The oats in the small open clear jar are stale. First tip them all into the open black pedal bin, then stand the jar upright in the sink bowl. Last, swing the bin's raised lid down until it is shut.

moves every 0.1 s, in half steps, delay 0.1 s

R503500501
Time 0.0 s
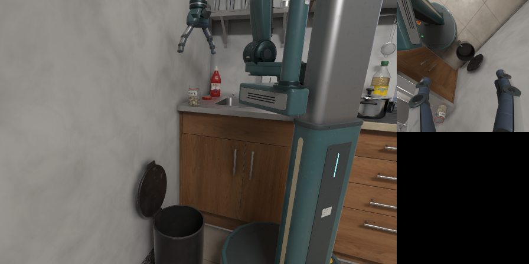C516 R501482460500600500409500458106t500437622i510562623m490562623e556425479

R504502507501504502500
R506504519500510504500
R508510539502520508500
R510516561501530511500
R512522580503540514500
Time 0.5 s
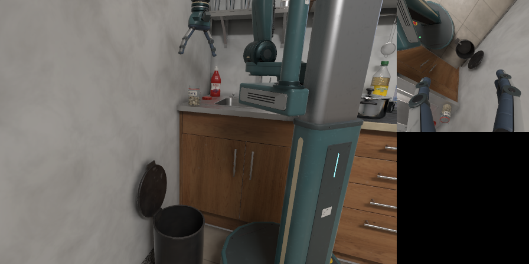C516 R502485468495600501404496472106t500437622i510562623m490562623e561424483

R512526594505546518500
R513528600504550520500
R516530601504552520500
R516530601503552519500e532500530
R513528600503552519500e524498537
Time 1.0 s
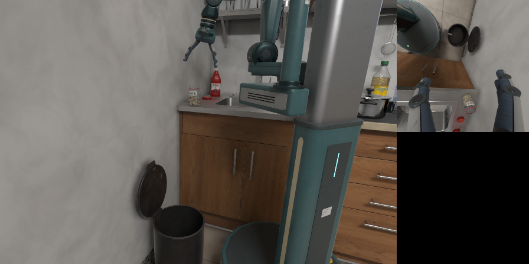C516 R505493495481598510404479517106t500437622i510562623m490562623e573424490

R514528602501554522500e523500531
R513530600499558528500
R514528597497560531500
R516528596493562533500
R516528596490564537500
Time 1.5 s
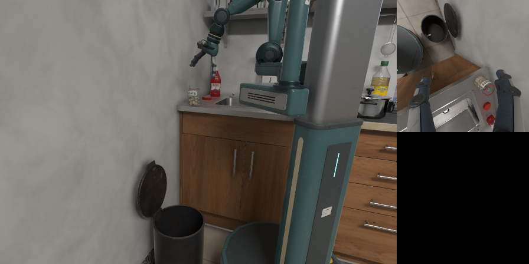C516 R508501522466591522434460564106t500437622i510562623m490562623e578424495

R513528595488564541500
R513526591486562542500
R513524584484562543500
R511522576482560546500
R511520567480556547500
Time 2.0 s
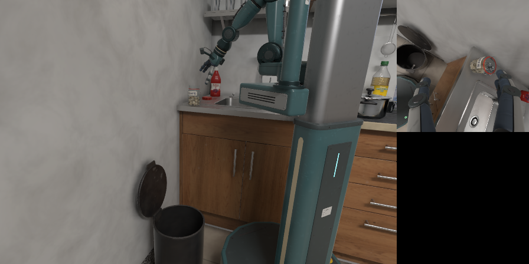C516 R511509548447577536505460591106t500437622i510562623m490562623e575425502

R513518561477554549500
R510516556475552550500
R508514548477546549500
R506512540480540543500e495522537
R505508529484532534500
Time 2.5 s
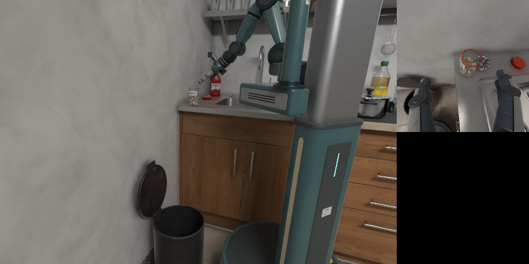C516 R513513561437562546551489585106t500437622i510562623m490562623e574429515

R506504519489522522500
R503502510493512513500
hold
hold
hold
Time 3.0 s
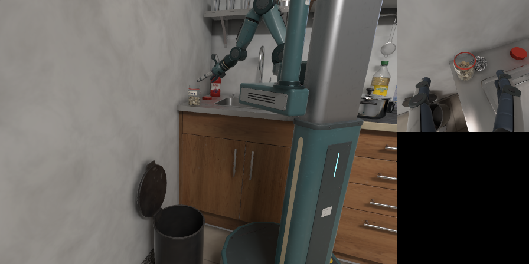C516 R513513564435557550561500579106t500437622i510562623m490562623e573431517

hold
hold
R504498500
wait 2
Rt500501500i500499500m500499500
R498504501t500509500i500491500m500491500
R494512506t500512500i500488500m500488500
R487522514t500511500i500489500m500489500
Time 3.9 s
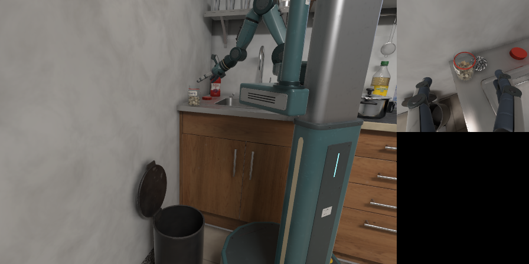C516 R512515564435558550561500579097t500444623i510555624m490555624e572432518

R479530520t500502500i500499500m500499500
R472538524t500511502i500493502m500493502
R470544528t500500499i500498500m500498500
R470544528t500501499
R471542527t500500499
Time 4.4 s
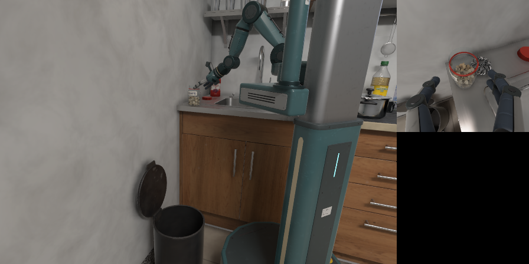C516 R505525571435558550561500579083t500451623i510548624m490548624e562441527

R474536523t500514500i500490500m500490500
R476528520t500503501i500499500m500499500
R482520517501502502500t500497499i500502499m500502499
R486514512t500492499
R491508509
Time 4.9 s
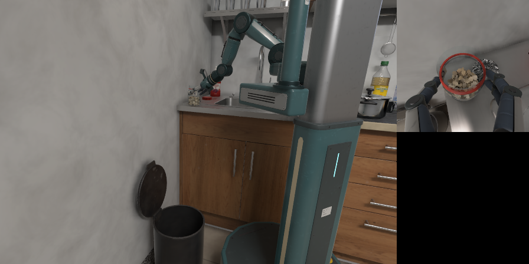C516 R498533577435557550561500579081t500452623i510547623m490547623e555449531

R494504506
R498502501
hold
hold
R502498499t500506500i500495500m500495500
hold
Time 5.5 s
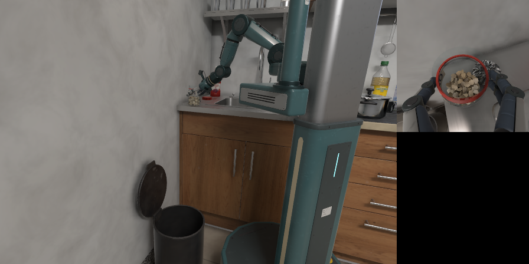C516 R497534578435557551562500579083t500451622i510548623m490548623e554450532

Ri500494500m500494500
Ri500494500m500494500
Ri500494500m500494500
Rt500501500i500494500m500494500
Rt500502500i500494500m500494500
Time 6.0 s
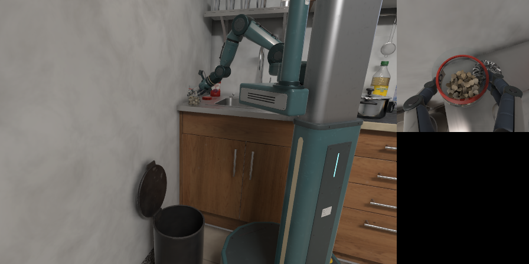C516 R497534578435557551562500579069t500456622i510540623m490540623e554450532

Rt500503500i500494500m500494500
Rt500499500i500499500m500499500
Rt500511500i500493500m500493500
Rt500523498i500485499m500485499
Rt500532495i500478497m500478497
Rt500530495m500478497
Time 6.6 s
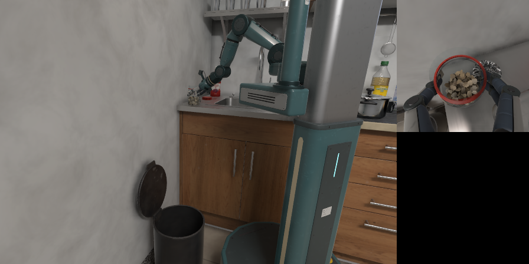C516 R497534578435557550562500579064t500459622i510537623m490537623e554450532

Rt500531494i500475496m500475496
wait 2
R504490498
R504482498
R505468497
R510456493
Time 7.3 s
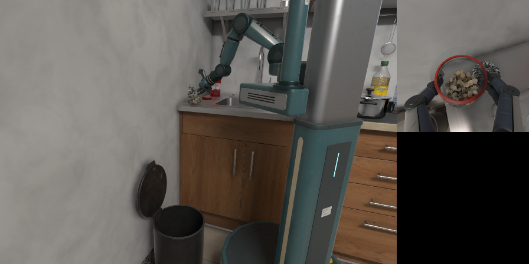C516 R497529577435557551562500579063t500459622i510537623m490537623e556448531

R514448479500496500500
R512446464500492500500
R505454445500486500500
R493464429500478500500
R479476416500472500500
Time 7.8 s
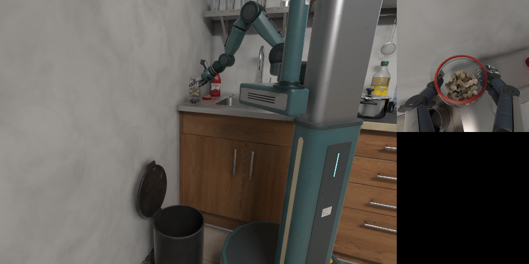C516 R497518563429557542551500586063t500459622i510537623m490537623e563437522

R470488407500468500500
R468496403500466500500
R472500402498464501500
R478504400498464501500
R484510399500464500500
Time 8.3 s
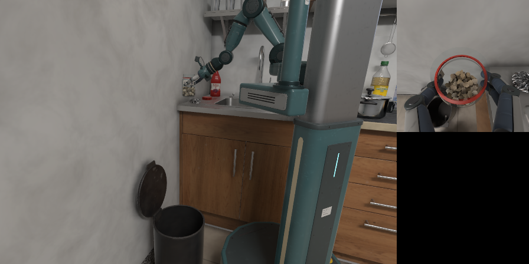C516 R490518540421557520524500597063t500459622i510537623m490537623e561435515

R489514399500462500500
R493516399500462500500
R500520400500462500500
R503522401498462501500
R506524401498462501500
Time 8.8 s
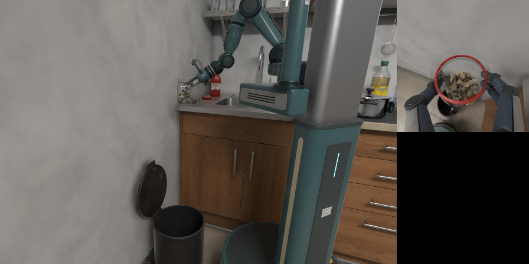C516 R487523512419557492490500599063t500459622i510537623m490537623e555437511

R508528402500462500500
R512534405500462500500
R516538407500462500500
R519538422500468500500e467536481
R518536436500474500500
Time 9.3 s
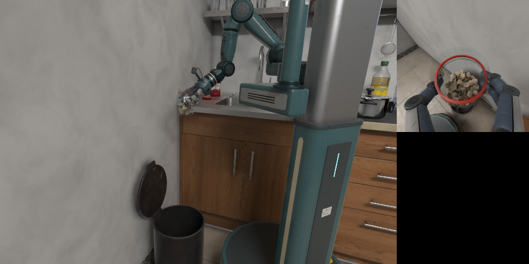C516 R490533487426558465457500591063t500459622i510537623m490537623e545444505

R516526455500480500500
R511518469500486500500
R504508486
hold
hold
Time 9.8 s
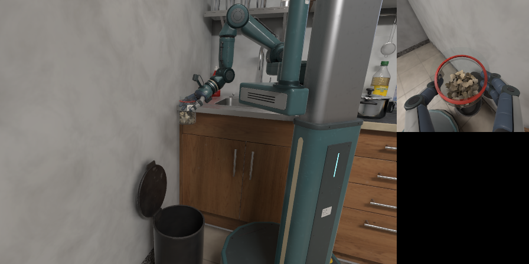C516 R492537480430557458448500585063t500459622i510537623m490537623e541448503

hold
hold
R504500498
R504506498e499508498
R502516499e500518500
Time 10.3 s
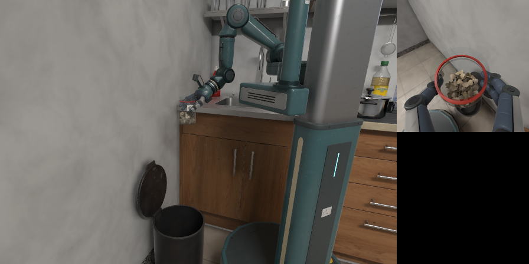C516 R492538480430557458448500586063t500459622i510537623m490537623e541448503

R502526499e500530500
R504534500e494536501
R504530500e493532499
R502530499e496534500
R502528499e499530498
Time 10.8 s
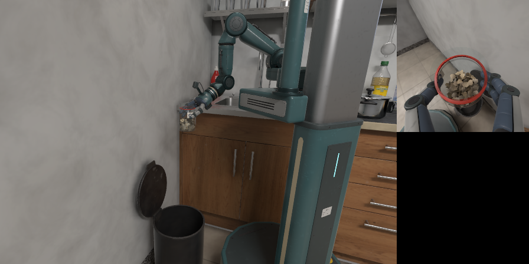C516 R492548480430557458448500586063t500459622i510537623m490537623e540457503

R503532501e500534500
R502540499e502540499
R502544499e500546500
R504536498e502540499
R504530498e500534500
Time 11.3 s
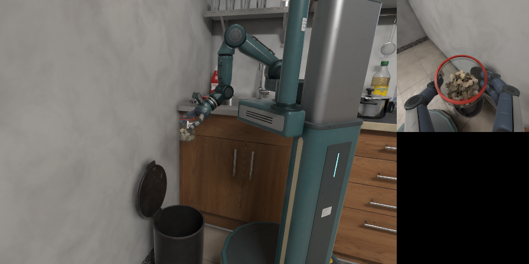C516 R492557480430557458448500586063t500459622i510537623m490537623e540468503

hold
hold
Re507502501
hold
R503500501e493502499
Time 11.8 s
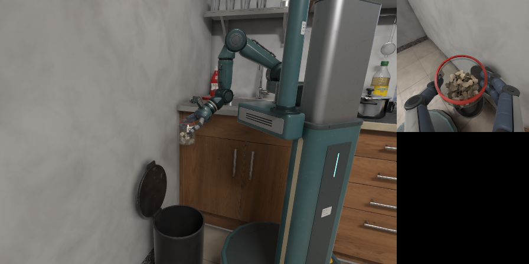C516 R492559480430557458448500586063t500459622i510537623m490537623e541470503

R503504501e491504500
R500512500e496514500
R502516499e500520500
R504512498e502516499
R504508498e499510498
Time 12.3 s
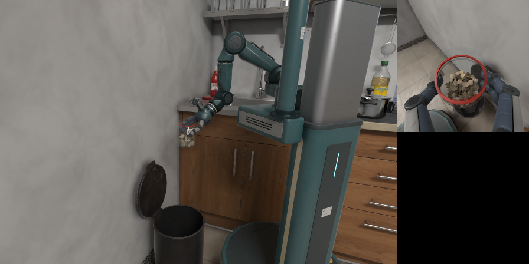C516 R492563480430557458448500586063t500459622i510537623m490537623e540473503

R502510499e497512499
R502512499e500516500
R502510499e509512500
R503508501e507514501
R503512501e503514501
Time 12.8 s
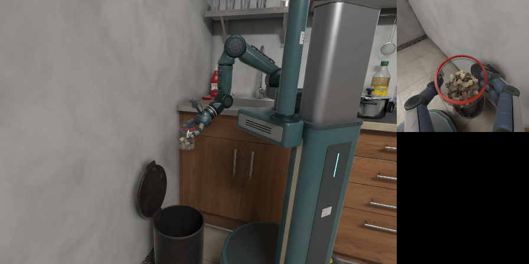C516 R492566480430557458448500586063t500459622i510537623m490537623e541476503

R502514499
hold
hold
hold
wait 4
Re495500498
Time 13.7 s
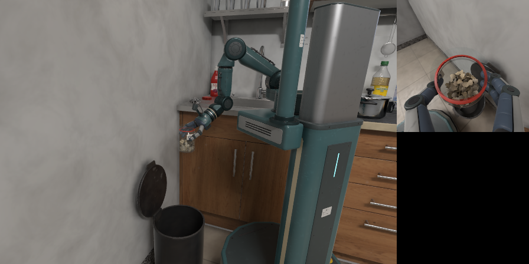C516 R492568480430558458448500586063t500459622i510537623m490537623e541478503

R502504499e496506500
Re507508501
hold
hold
hold
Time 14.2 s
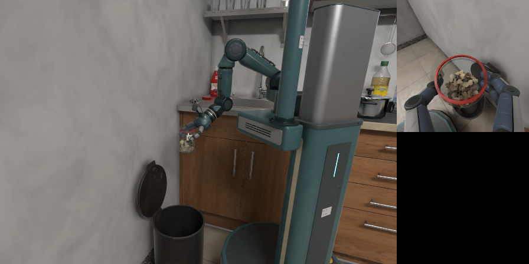C516 R492568480430557458448500586063t500459622i510537623m490537623e541479503

hold
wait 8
R502500499
R502508499e500510500
R502520499e502524499
R503534501e498536501
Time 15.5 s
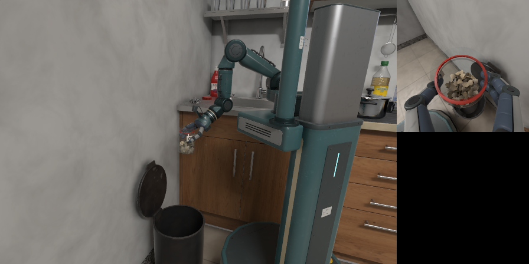C516 R492571480430558458448500586063t500459622i510537623m490537623e541481503

R502544499e493546499
R502548499e493548499
R502546499e497548499
R502544499e500546500
R502538499e502540499
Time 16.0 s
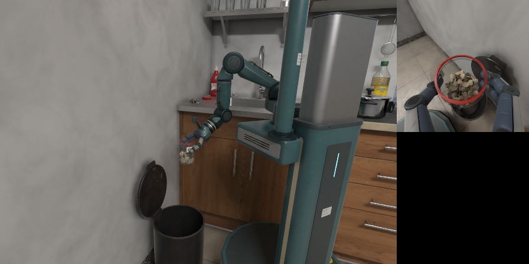C516 R492584480430558458448500586063t500459622i510537623m490537623e540494503

R503536501e502538499
R503538501e500540500
R502542499e500544500
R502540499e500542500
R502536499e500538500
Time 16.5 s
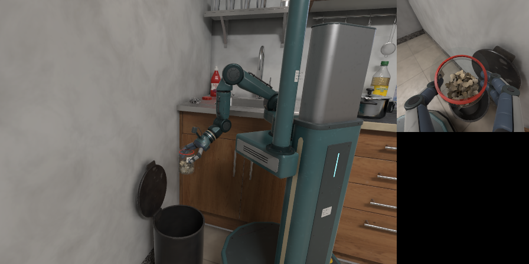C516 R492595480430558458448500586063t500459622i510537623m490537623e540505503

R502530499e499532498
R502526499e502528499
R502518499e508520498
hold
hold
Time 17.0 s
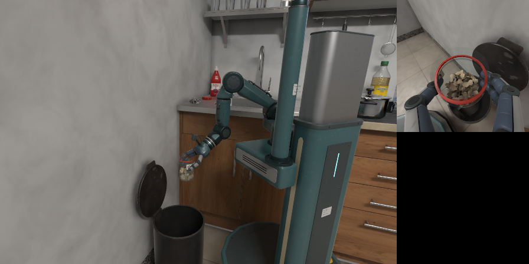C516 R492601480430557458448500586063t500459622i510537623m490537623e541512503

hold
hold
hold
R501508502506496506500
R497520504513492511500
R490534507524488519500
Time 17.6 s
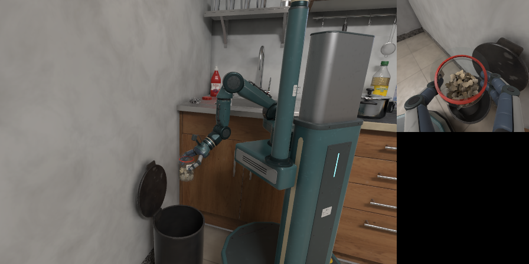C516 R491603480429557458446494584063t500459622i510537623m490537623e540514503

R487546509533482528500
R483558511541478534500
R481566515549476540500
R481568515552474542500
R484566513553474539500
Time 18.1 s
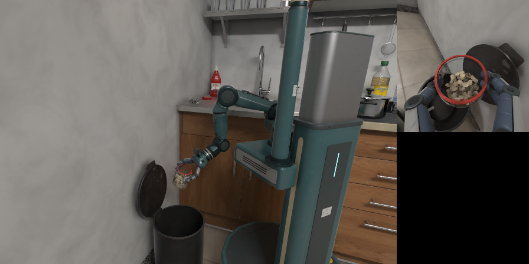C516 R487617483421549463440452564063t500459622i510536623m490537623e534534504

R488562511552478538500
R489558508552482538500
R491556505551486536500
R493554504552486533500
R493552504552486533500
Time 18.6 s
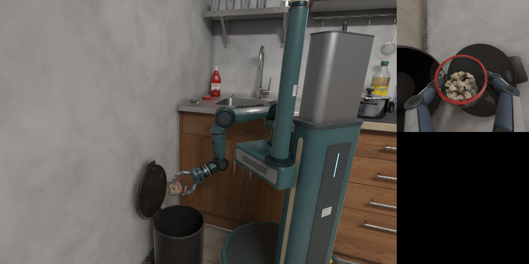C516 R483634486412537469456412520063t500459622i510536623m490537623e535557503

R495550503550488534500
R496544502549490532500
R496534502546490530500
R496522500541490526500e526548497
R495512498539492522500
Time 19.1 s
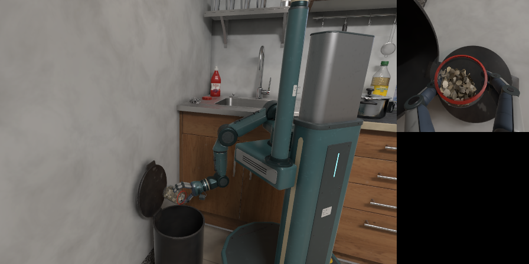C516 R481645487406523473484405474063t500459622i510536623m490537623e540576502

R496504497536492521500
R496500497536492519500
R498498496536494519500
R497496495534494520500
R499496494534494520500
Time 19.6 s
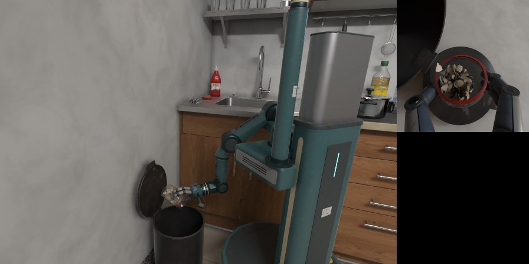C516 R479646486405515473504418443063t500459622i510536623m490537623e543582501

R501496493534496520500
R503494489536496519500
R505492488536496519500
R505490488534498520500
R505492488534498520500
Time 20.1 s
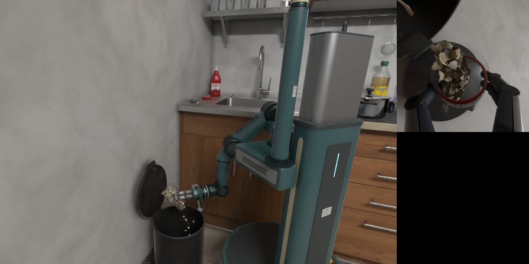C516 R480645484404506472519443420063t500459622i510536623m490537623e546586499

R505492488534500520500
R509492488534500520500
R510490485534500520500
R510490485534500520500
R509492486531502520500
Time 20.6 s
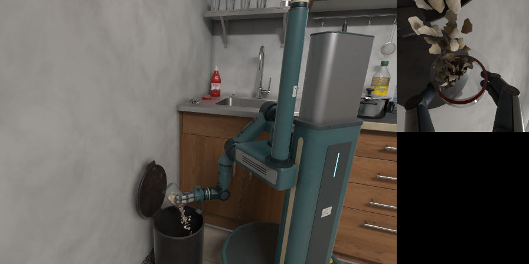C516 R481643480404497473527475407063t500459622i510536623m490537623e548589496

R508494489526502515500
R507494492517500511500e513510495
R506494494511500508500
R503496496506500503500
R502500499
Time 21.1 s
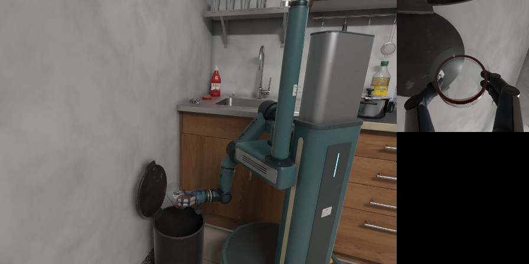C516 R483641478404491472528497404063t500459622i510536623m490537623e550590495

hold
hold
hold
hold
hold
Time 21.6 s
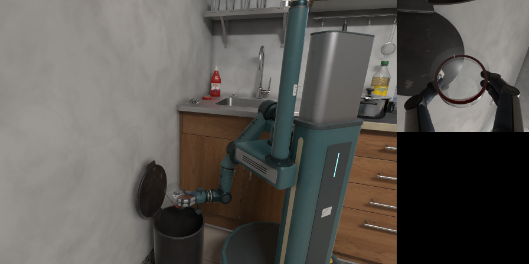C516 R483642478404491472528497404063t500459622i510536623m490537623e550590495

R500496500
R500486500e500488500
R502472499e500474500
R502456499e497458499
R502446499e495448498
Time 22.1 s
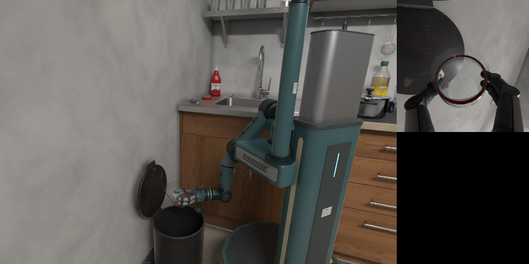C516 R483636478404491472528496404063t500459622i510536623m490537623e550585495

R502444499e497448499
R502450499e500454500
R502458499e502462499
R502470499e504474498
Re504488498
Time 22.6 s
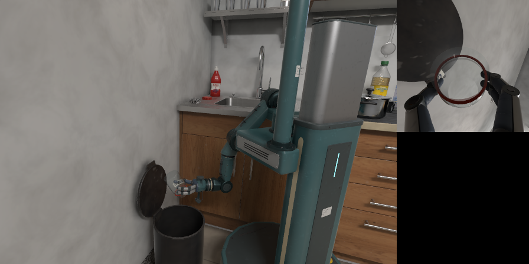C516 R483624478404491472528497404063t500459622i510536623m490537623e550573495

hold
hold
hold
hold
R504490500491502496500
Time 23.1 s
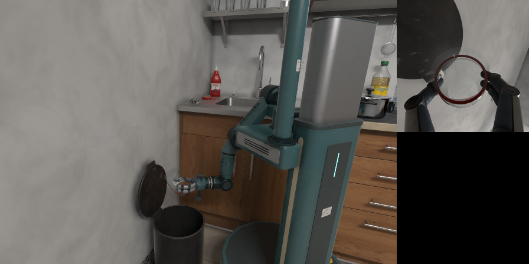C516 R483624478404491472528497404063t500459622i510536623m490537623e550573495

R510480501480502488500
R516466500464502481500
R521456500448504471500
R525444500434504463500
R530436500427504458500
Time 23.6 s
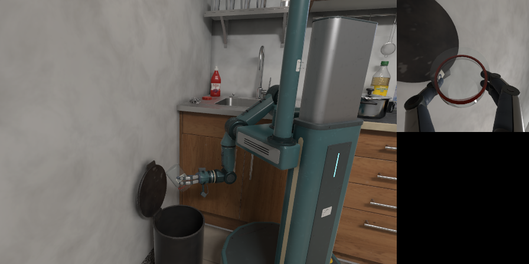C516 R487615478403503476520455413063t500459622i510536623m490537623e545556492

R530432502423506458500
R527428504420508457500
R519420506421512459500
R513412507422516460500
R506402511424520464500
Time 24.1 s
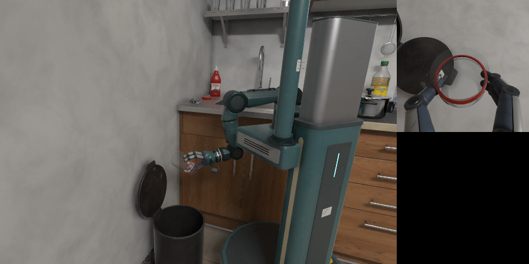C516 R493593480406525476481405474063t500459622i510536623m490537623e543524492

R500396516424524464500
R497392515424526464500
R495390516426528465500
R496392522428530468500
R496396530431530474500
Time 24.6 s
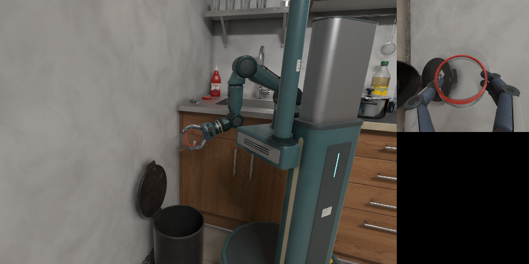C516 R492567484410538478456419539063t500459622i510536623m490537623e555489497

R495404541438534481500
R497412554445540487500
R498420567451544493500e584460512
R497424574455546497500
R499424578458548498500
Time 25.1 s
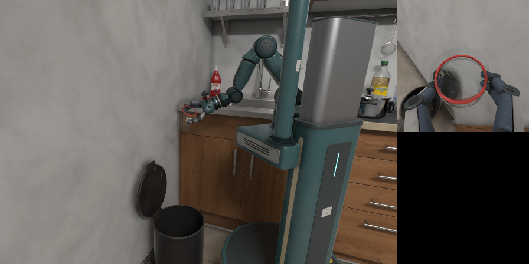C516 R491545500409540492473456585063t500459622i510536623m490537623e575474502

R497426579459550500500
R497428579461550499500
R500430580461548499500
R505438581465544498500
R513450584471542497500
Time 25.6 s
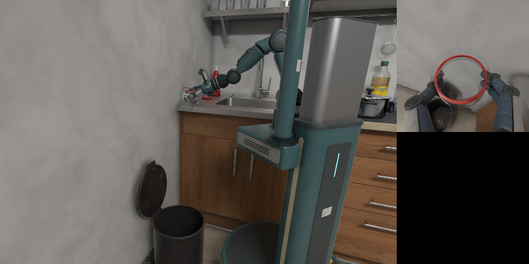C516 R491526522411543517514491599063t500459622i510536623m490537623e588469502

R525466589480538497500
R536480592487536498500
R542492595495532498500
R547498595499530498500
R550500596499530498500
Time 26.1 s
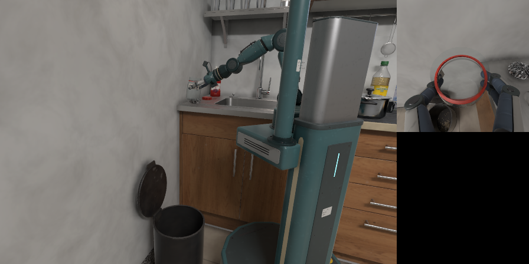C516 R502521550422548541547501588063t500459622i510536623m490537623e592468504

R550500596498530496500
R549500599498530496500
R548502597500530496500
R548502597501530497500
R549500594499530498500
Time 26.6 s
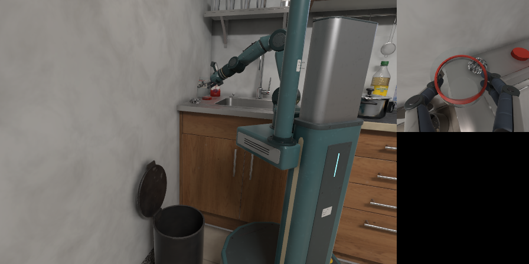C516 R513522574436550558567501574063t500459622i510536623m490537623e590468507

R554500591498530496500
R558500587498530496500
R567502577499528498500
R575502571499526498500
R584500566499526498500
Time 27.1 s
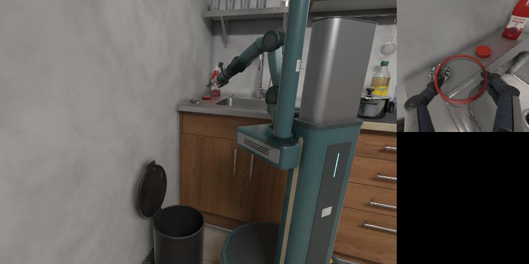C516 R530522596454553571584501554063t500459622i510536623m490537623e586469512

R588502562497526499500
R591502560497526499500
R591502560497526499500
R589502559499526498500
R589502559498526496500
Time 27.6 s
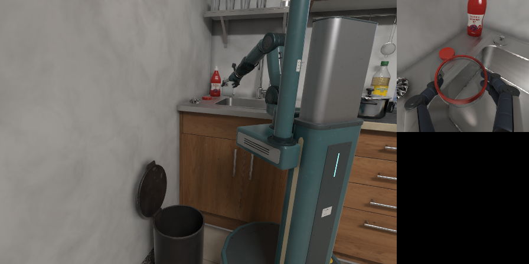C516 R555523613472556578594501533063t500459622i510536623m490537623e587470518

R589502559496526497500
R585504556497526499500
R576512552499524498500
R564524547499520498500
R545544542500514500500
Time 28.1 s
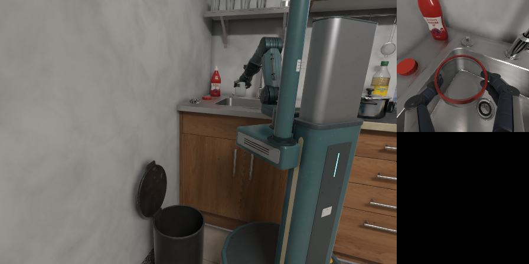C516 R576526628490558581599500512063t500459622i510536623m490537623e585474528

R528560535500508500500
R513572527
R501580522
R500584521
R500584521
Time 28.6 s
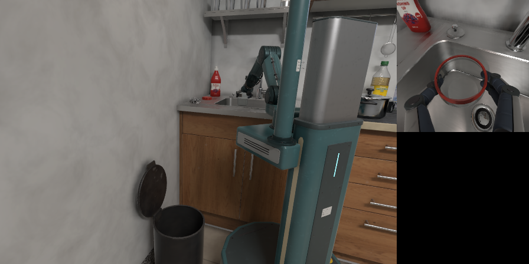C516 R579546636493558581600500508063t500459622i510536623m490537623e589484541

R499580519
R497574515
R496566514
R497558511
R500548509
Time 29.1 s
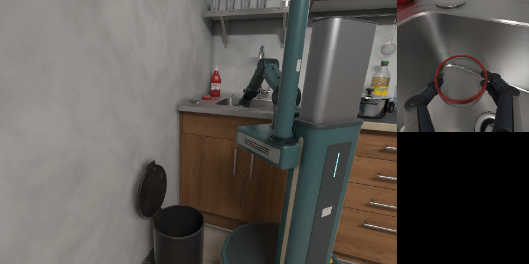C516 R579566641493558581600500508063t500459622i510536623m490537623e591497551

R501538506
R502526504
R500516500
R499506498
hold
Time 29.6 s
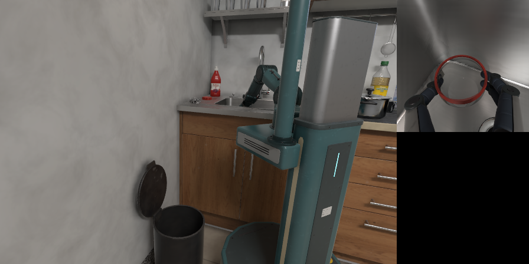C516 R579573643493558581600500508063t500459622i510536623m490537623e591503553

hold
hold
hold
R499498498
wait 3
R499500498
R499504498
R502508499
R502510499
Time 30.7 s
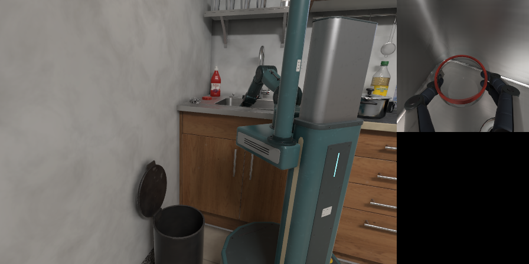C516 R578574643493558581600500508063t500459622i510536623m490537623e591504553

R501510497
R499510498
R499510498
R501508497
R501514497
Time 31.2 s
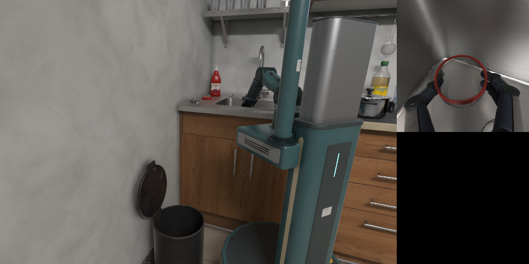C516 R578577643493558581600500508063t500459622i510536623m490537623e591506554

R500498500
R501498497
hold
hold
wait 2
Rt500519498i500485498m500485498
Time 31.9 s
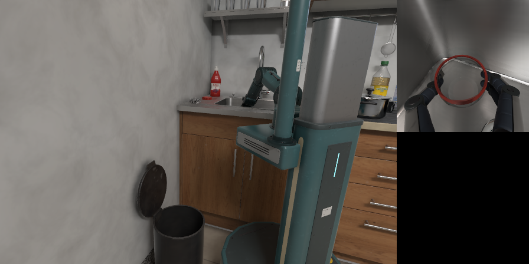C516 R578577643493558581600500508067t500457622i510538623m490538623e591505554

Rt500503500i500497500m500497500
Rt500499500i500501500m500501500
Rt500498500i500503500m500503500
Rt500497500i500504500m500504500
Rt500495500i500507500m500507500
Rt500494500i500508500m500508500
Rt500497500i500506500m500506500
Rm500503500
hold
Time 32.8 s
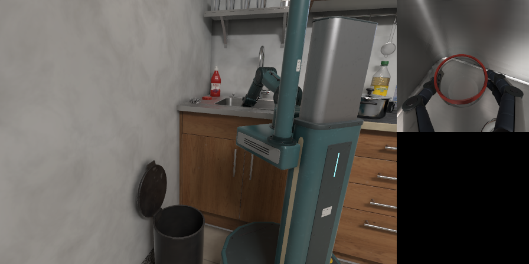C516 R578577642493558581600500508080t500452622i510547623m490547623e591505554

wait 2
R501496497t500494500i500506500m500506500
R501488493t500493500i500507500m500507500
R501478486
R504466478
R504452470
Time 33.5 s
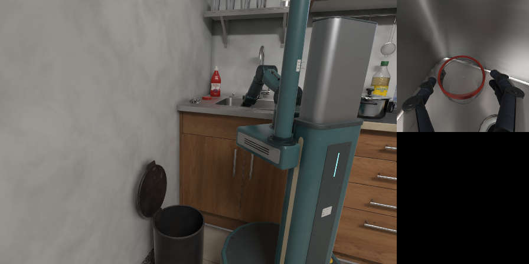C516 R579572640493558581600500508093t500446622i510553623m490553623e591501552

R503442464i500501500
R503436460
R505432459
R505430454502500499500
R505428450504500500500
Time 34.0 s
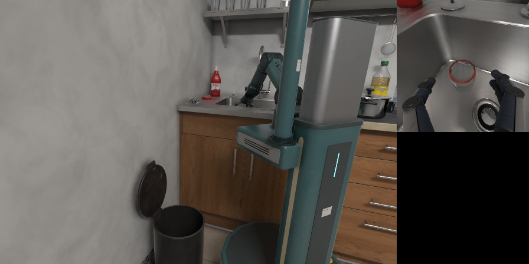C516 R580555629493558581600500508094t500445622i510554623m490553623e593485540

R505426445507500501500
R507424442507500501500
R507424442507500501500
R505432447507500501500
R503446455507500501500
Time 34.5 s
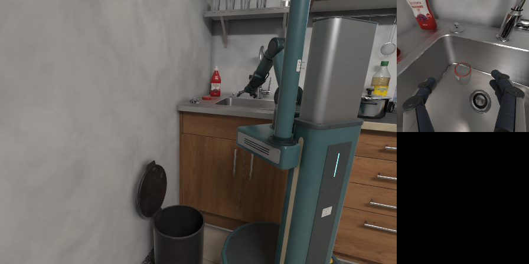C516 R581536615493552585600500509094t500445622i510554623m490553623e596472521

R502462470505500502500
R502476483503500501500
R502490492
hold
hold
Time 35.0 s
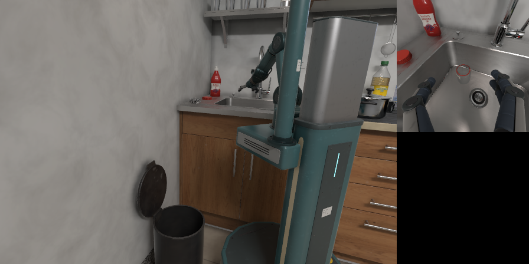C516 R581530610492550586600500509094t500445622i510554623m490553623e597469515

R491498491501496497500t500503500i500498500m500498500
R477496483501492493500t500512500i500489500m500489500
R457496471501486488500t500512500i500488500m500488500
R441496462500478487500t500510500i500489500m500489500
R426496451499472482500t500506500i500489500m500489500
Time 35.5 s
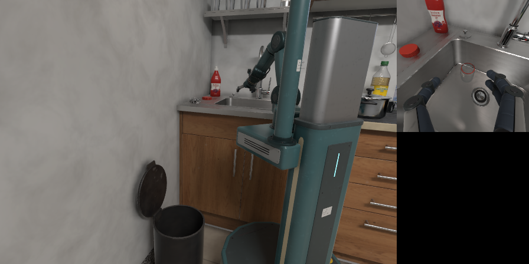C516 R572530605487550585598493519073t500456622i510543623m490543623e594468511

R415496444499468478500t500504500i500488500m500488500
R409496440498468476500t500504500i500488500m500488500
R409496440499468478500t500506500i500494500m500495500
R411498437501466477500t500508500i500495500m500495500
R416498436501464477500t500509500i500496500
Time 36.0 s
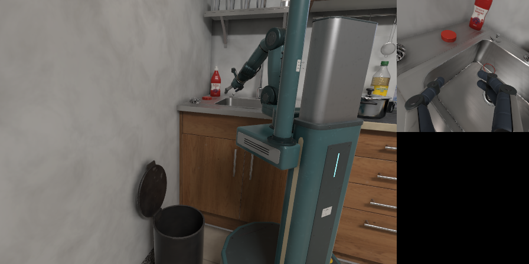C516 R548529589474555579584473547053t500463622i510531623m490531623e584467500

R416500434501464477500t500502500i500498500m500498500
R419502430503464476500t500505499i500492499m500492499
R423502428506462477500t500503500i500499500m500499500
R424504427506460477500t500507499i500495499m500495499
R425508425506460477500t500502500i500502500m500502500
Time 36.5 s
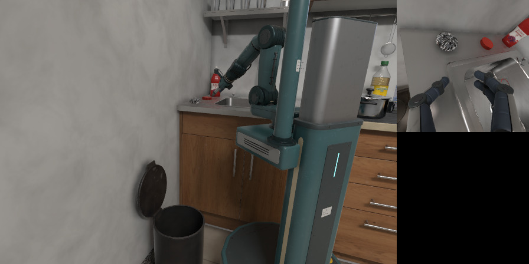C516 R525530571460560570555455570041t500470622i510526623m490526623e574467489

R423508426506462478500
R426514426506462478500
R429522427507462480500
R430530429510462481500
R431536431510462481500
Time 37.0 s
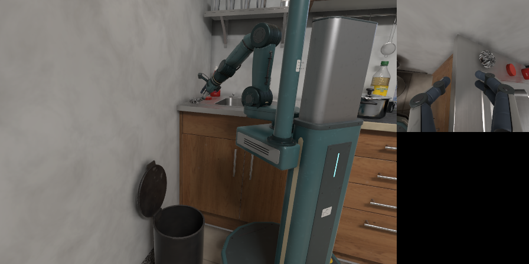C516 R504536551450564558517441579042t500471622i510527623m490527623e565467482

R432540430508462482500
R434542429509462484500
R432544430511462483500
R432544430511462483500
R434544429511462483500
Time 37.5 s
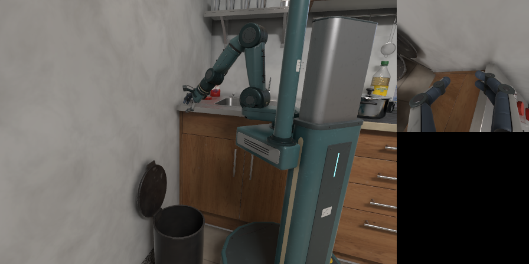C516 R483549530443569545475434571042t500471622i510527623m490527623e552468484

R437544430509462484500
R441548429510462485500
R448554428511464487500
R457560428511466487500
R465564426509468488500
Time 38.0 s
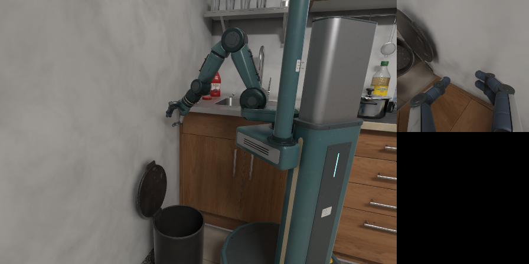C516 R469562512441573533447433553042t500471622i510527623m490527623e534473482

R468566424510468490500
R470566428510470493500
R474562435510472493500
R478552443507476492500
R487536459506482494500
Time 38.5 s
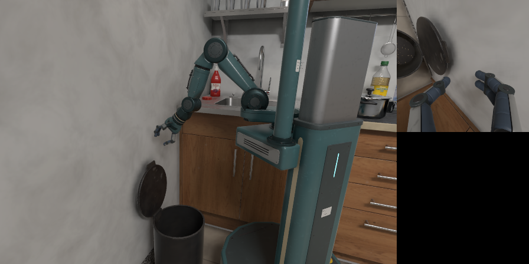C516 R460581493440576523429435529042t500471622i510527623m490527623e518483477

R492522473503488496500
R496510488
hold
hold
R503498501
hold
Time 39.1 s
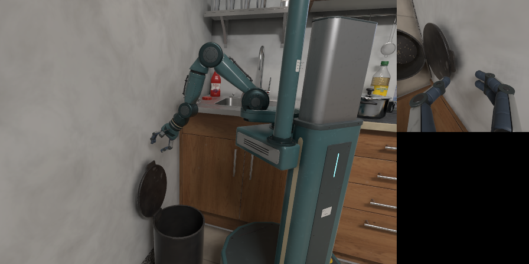C516 R459583490440577522428436526042t500471622i510527623m490527623e515486475

hold
hold
R504500503
hold
R503498501
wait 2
R502504499
R502516499e497520499
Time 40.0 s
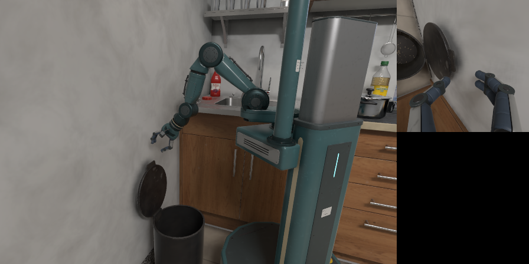C516 R460583491440577522428436526042t500471622i510527623m490527623e515486476

R503530501e499536498
R503538501e501542497
R502532499e499536498
R502518499e499522498
hold
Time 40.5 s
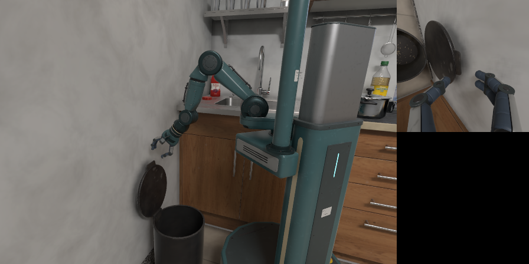C516 R460591491440577522428436526042t500471622i510527623m490527623e516494476

hold
hold
hold
R496506502
R491516505
R481530508501500502500
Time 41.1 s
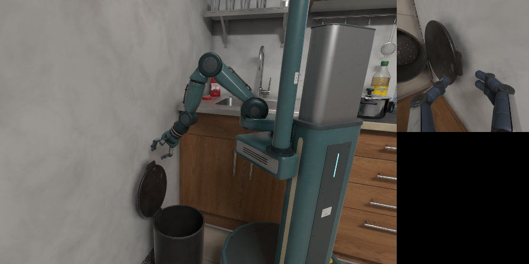C516 R459593491440577522428436526042t500471622i510527623m490527623e514496476

R475542509
R474546507
R479546507
R487542505
R496536502
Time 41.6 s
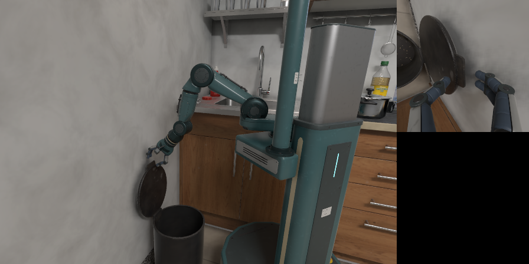C516 R452604493440577522428436526042t500471622i510527623m490527623e506508478

R502528499
R507522496
R519510492
R531502490
R543498486501500497500
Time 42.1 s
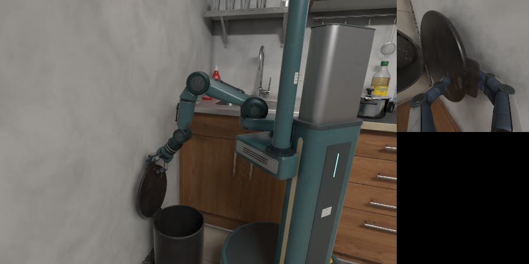C516 R455610492439576522428436526042t500471622i510528623m490528623e505511478

R553500480500500496500t500495500i500505500m500505500
R563502477498502496500t500491500i500509500m500509500
R569504476498502496500
R575512475499502494500
R577522474499506494500
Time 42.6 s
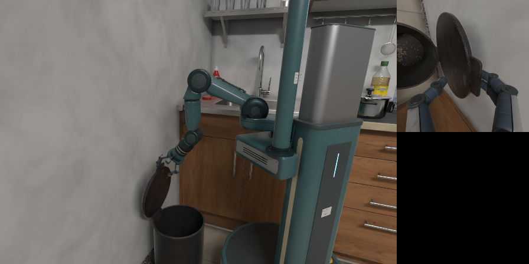C516 R472612486443579522426439527058t500463622i510536623m490536623e505509474

R575532475499510498500
R574540476501514502500
R571550480502518504500
R565556481503520505500
R561560483503520505500
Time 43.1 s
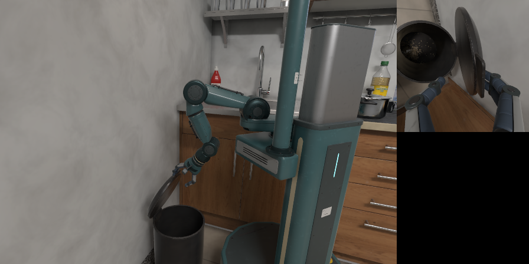C516 R489622480445578529430438536060t500463622i510537623m490537623e499527462

R557564483503518505500
R551568486504520507500
R548572488504520507500
R543574488505520504500
R540572490504518503500
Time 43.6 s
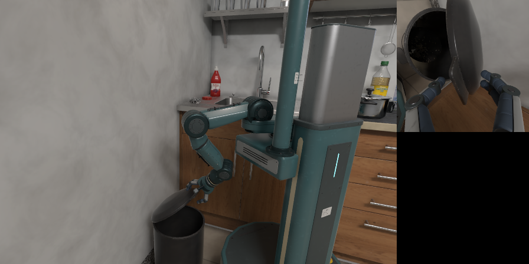C516 R503641476447574541441433545060t500463622i510537623m490537623e504553445

R535566490502516504500
R532560492502516504500
R527554492504514503500
R521546493503510501500t500500501
R514538497501508502500
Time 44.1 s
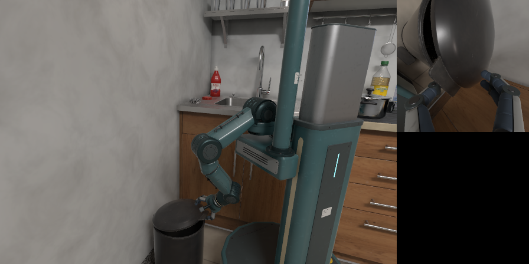C516 R512658474451571551451429550060t500462622i510537623m490537623e514568435

R511532499501508502500
R506524499t500501500
R504518498500504500500
R502512499t500502500
R503510501
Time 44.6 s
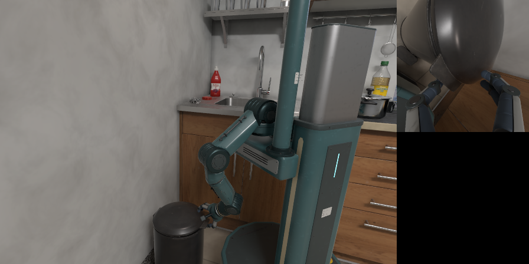C516 R514665473453569555455428552061t500462623i510537623m490537623e519573434

R501506502
R501506502500502500500
R500506500
R500504500
R500504500t500502499
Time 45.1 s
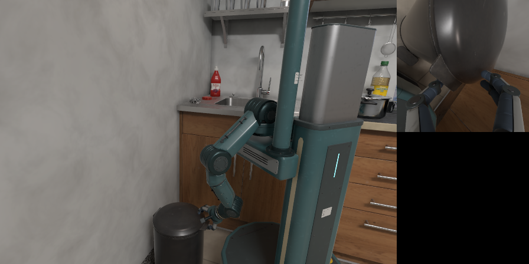C516 R514667473454569555455428553060t500462623i510537623m490537623e520574434

R501506502
R501506502
R501506502
R500506500t500499500
R500504500500502500500
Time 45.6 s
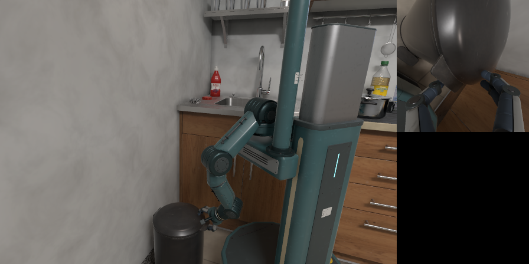C516 R514669474454569555455428553058t500464622i510537623m490537623e521576435

R501504502
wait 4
R500500500
hold
hold
hold
R504500498497500499500t500491500i500508500m500508500
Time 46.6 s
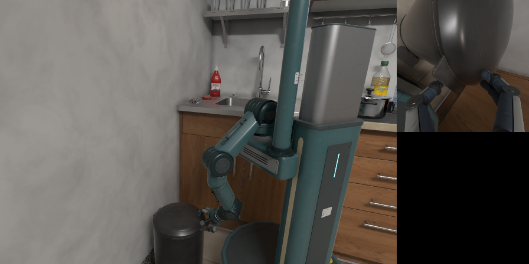C516 R514669474454569556455428553059t500463622i510537623m490537623e522576435

R507500492495500496500t500486500i500516500m500516500
R514498483492500493500t500483500i500516500m500516500
R518496479488500491500t500488500
R519486481485500490500i500505500m500505500
R515472485488500491500
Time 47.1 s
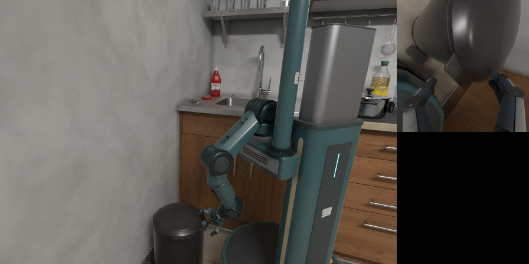C516 R518668469459577549451436559093t500446622i510553623m490553623e519572432

R505452493492500493500
R494436501495500496500
R478424510496500497500
R466418514496500497500
R459418517
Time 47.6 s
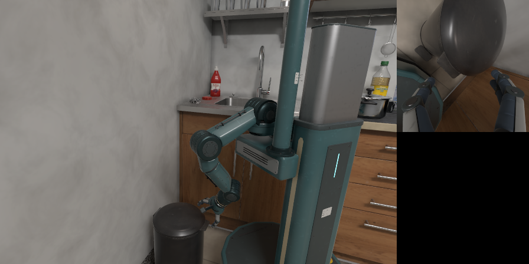C516 R514651469463581545448442563095t500445622i510554623m490554623e508556434

R459422517
R466438514500500500500
R478460510
R489480506
hold
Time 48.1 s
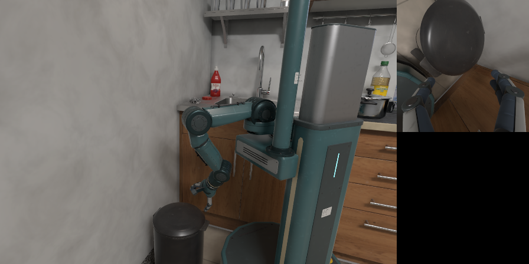C516 R507637472463582544448442563095t500445622i510554623m490554623e502540441

hold
hold
hold
hold
hold
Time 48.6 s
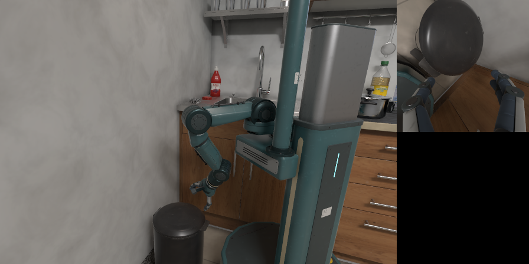C516 R507637472463582544448442563095t500445622i510554623m490554623e502540440

hold
hold
hold
hold
hold
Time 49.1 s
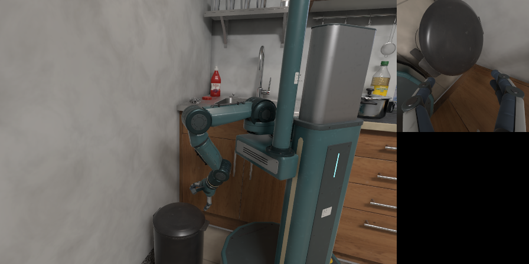C516 R507637472463582544448442563095t500445622i510554623m490554623e502540440

done
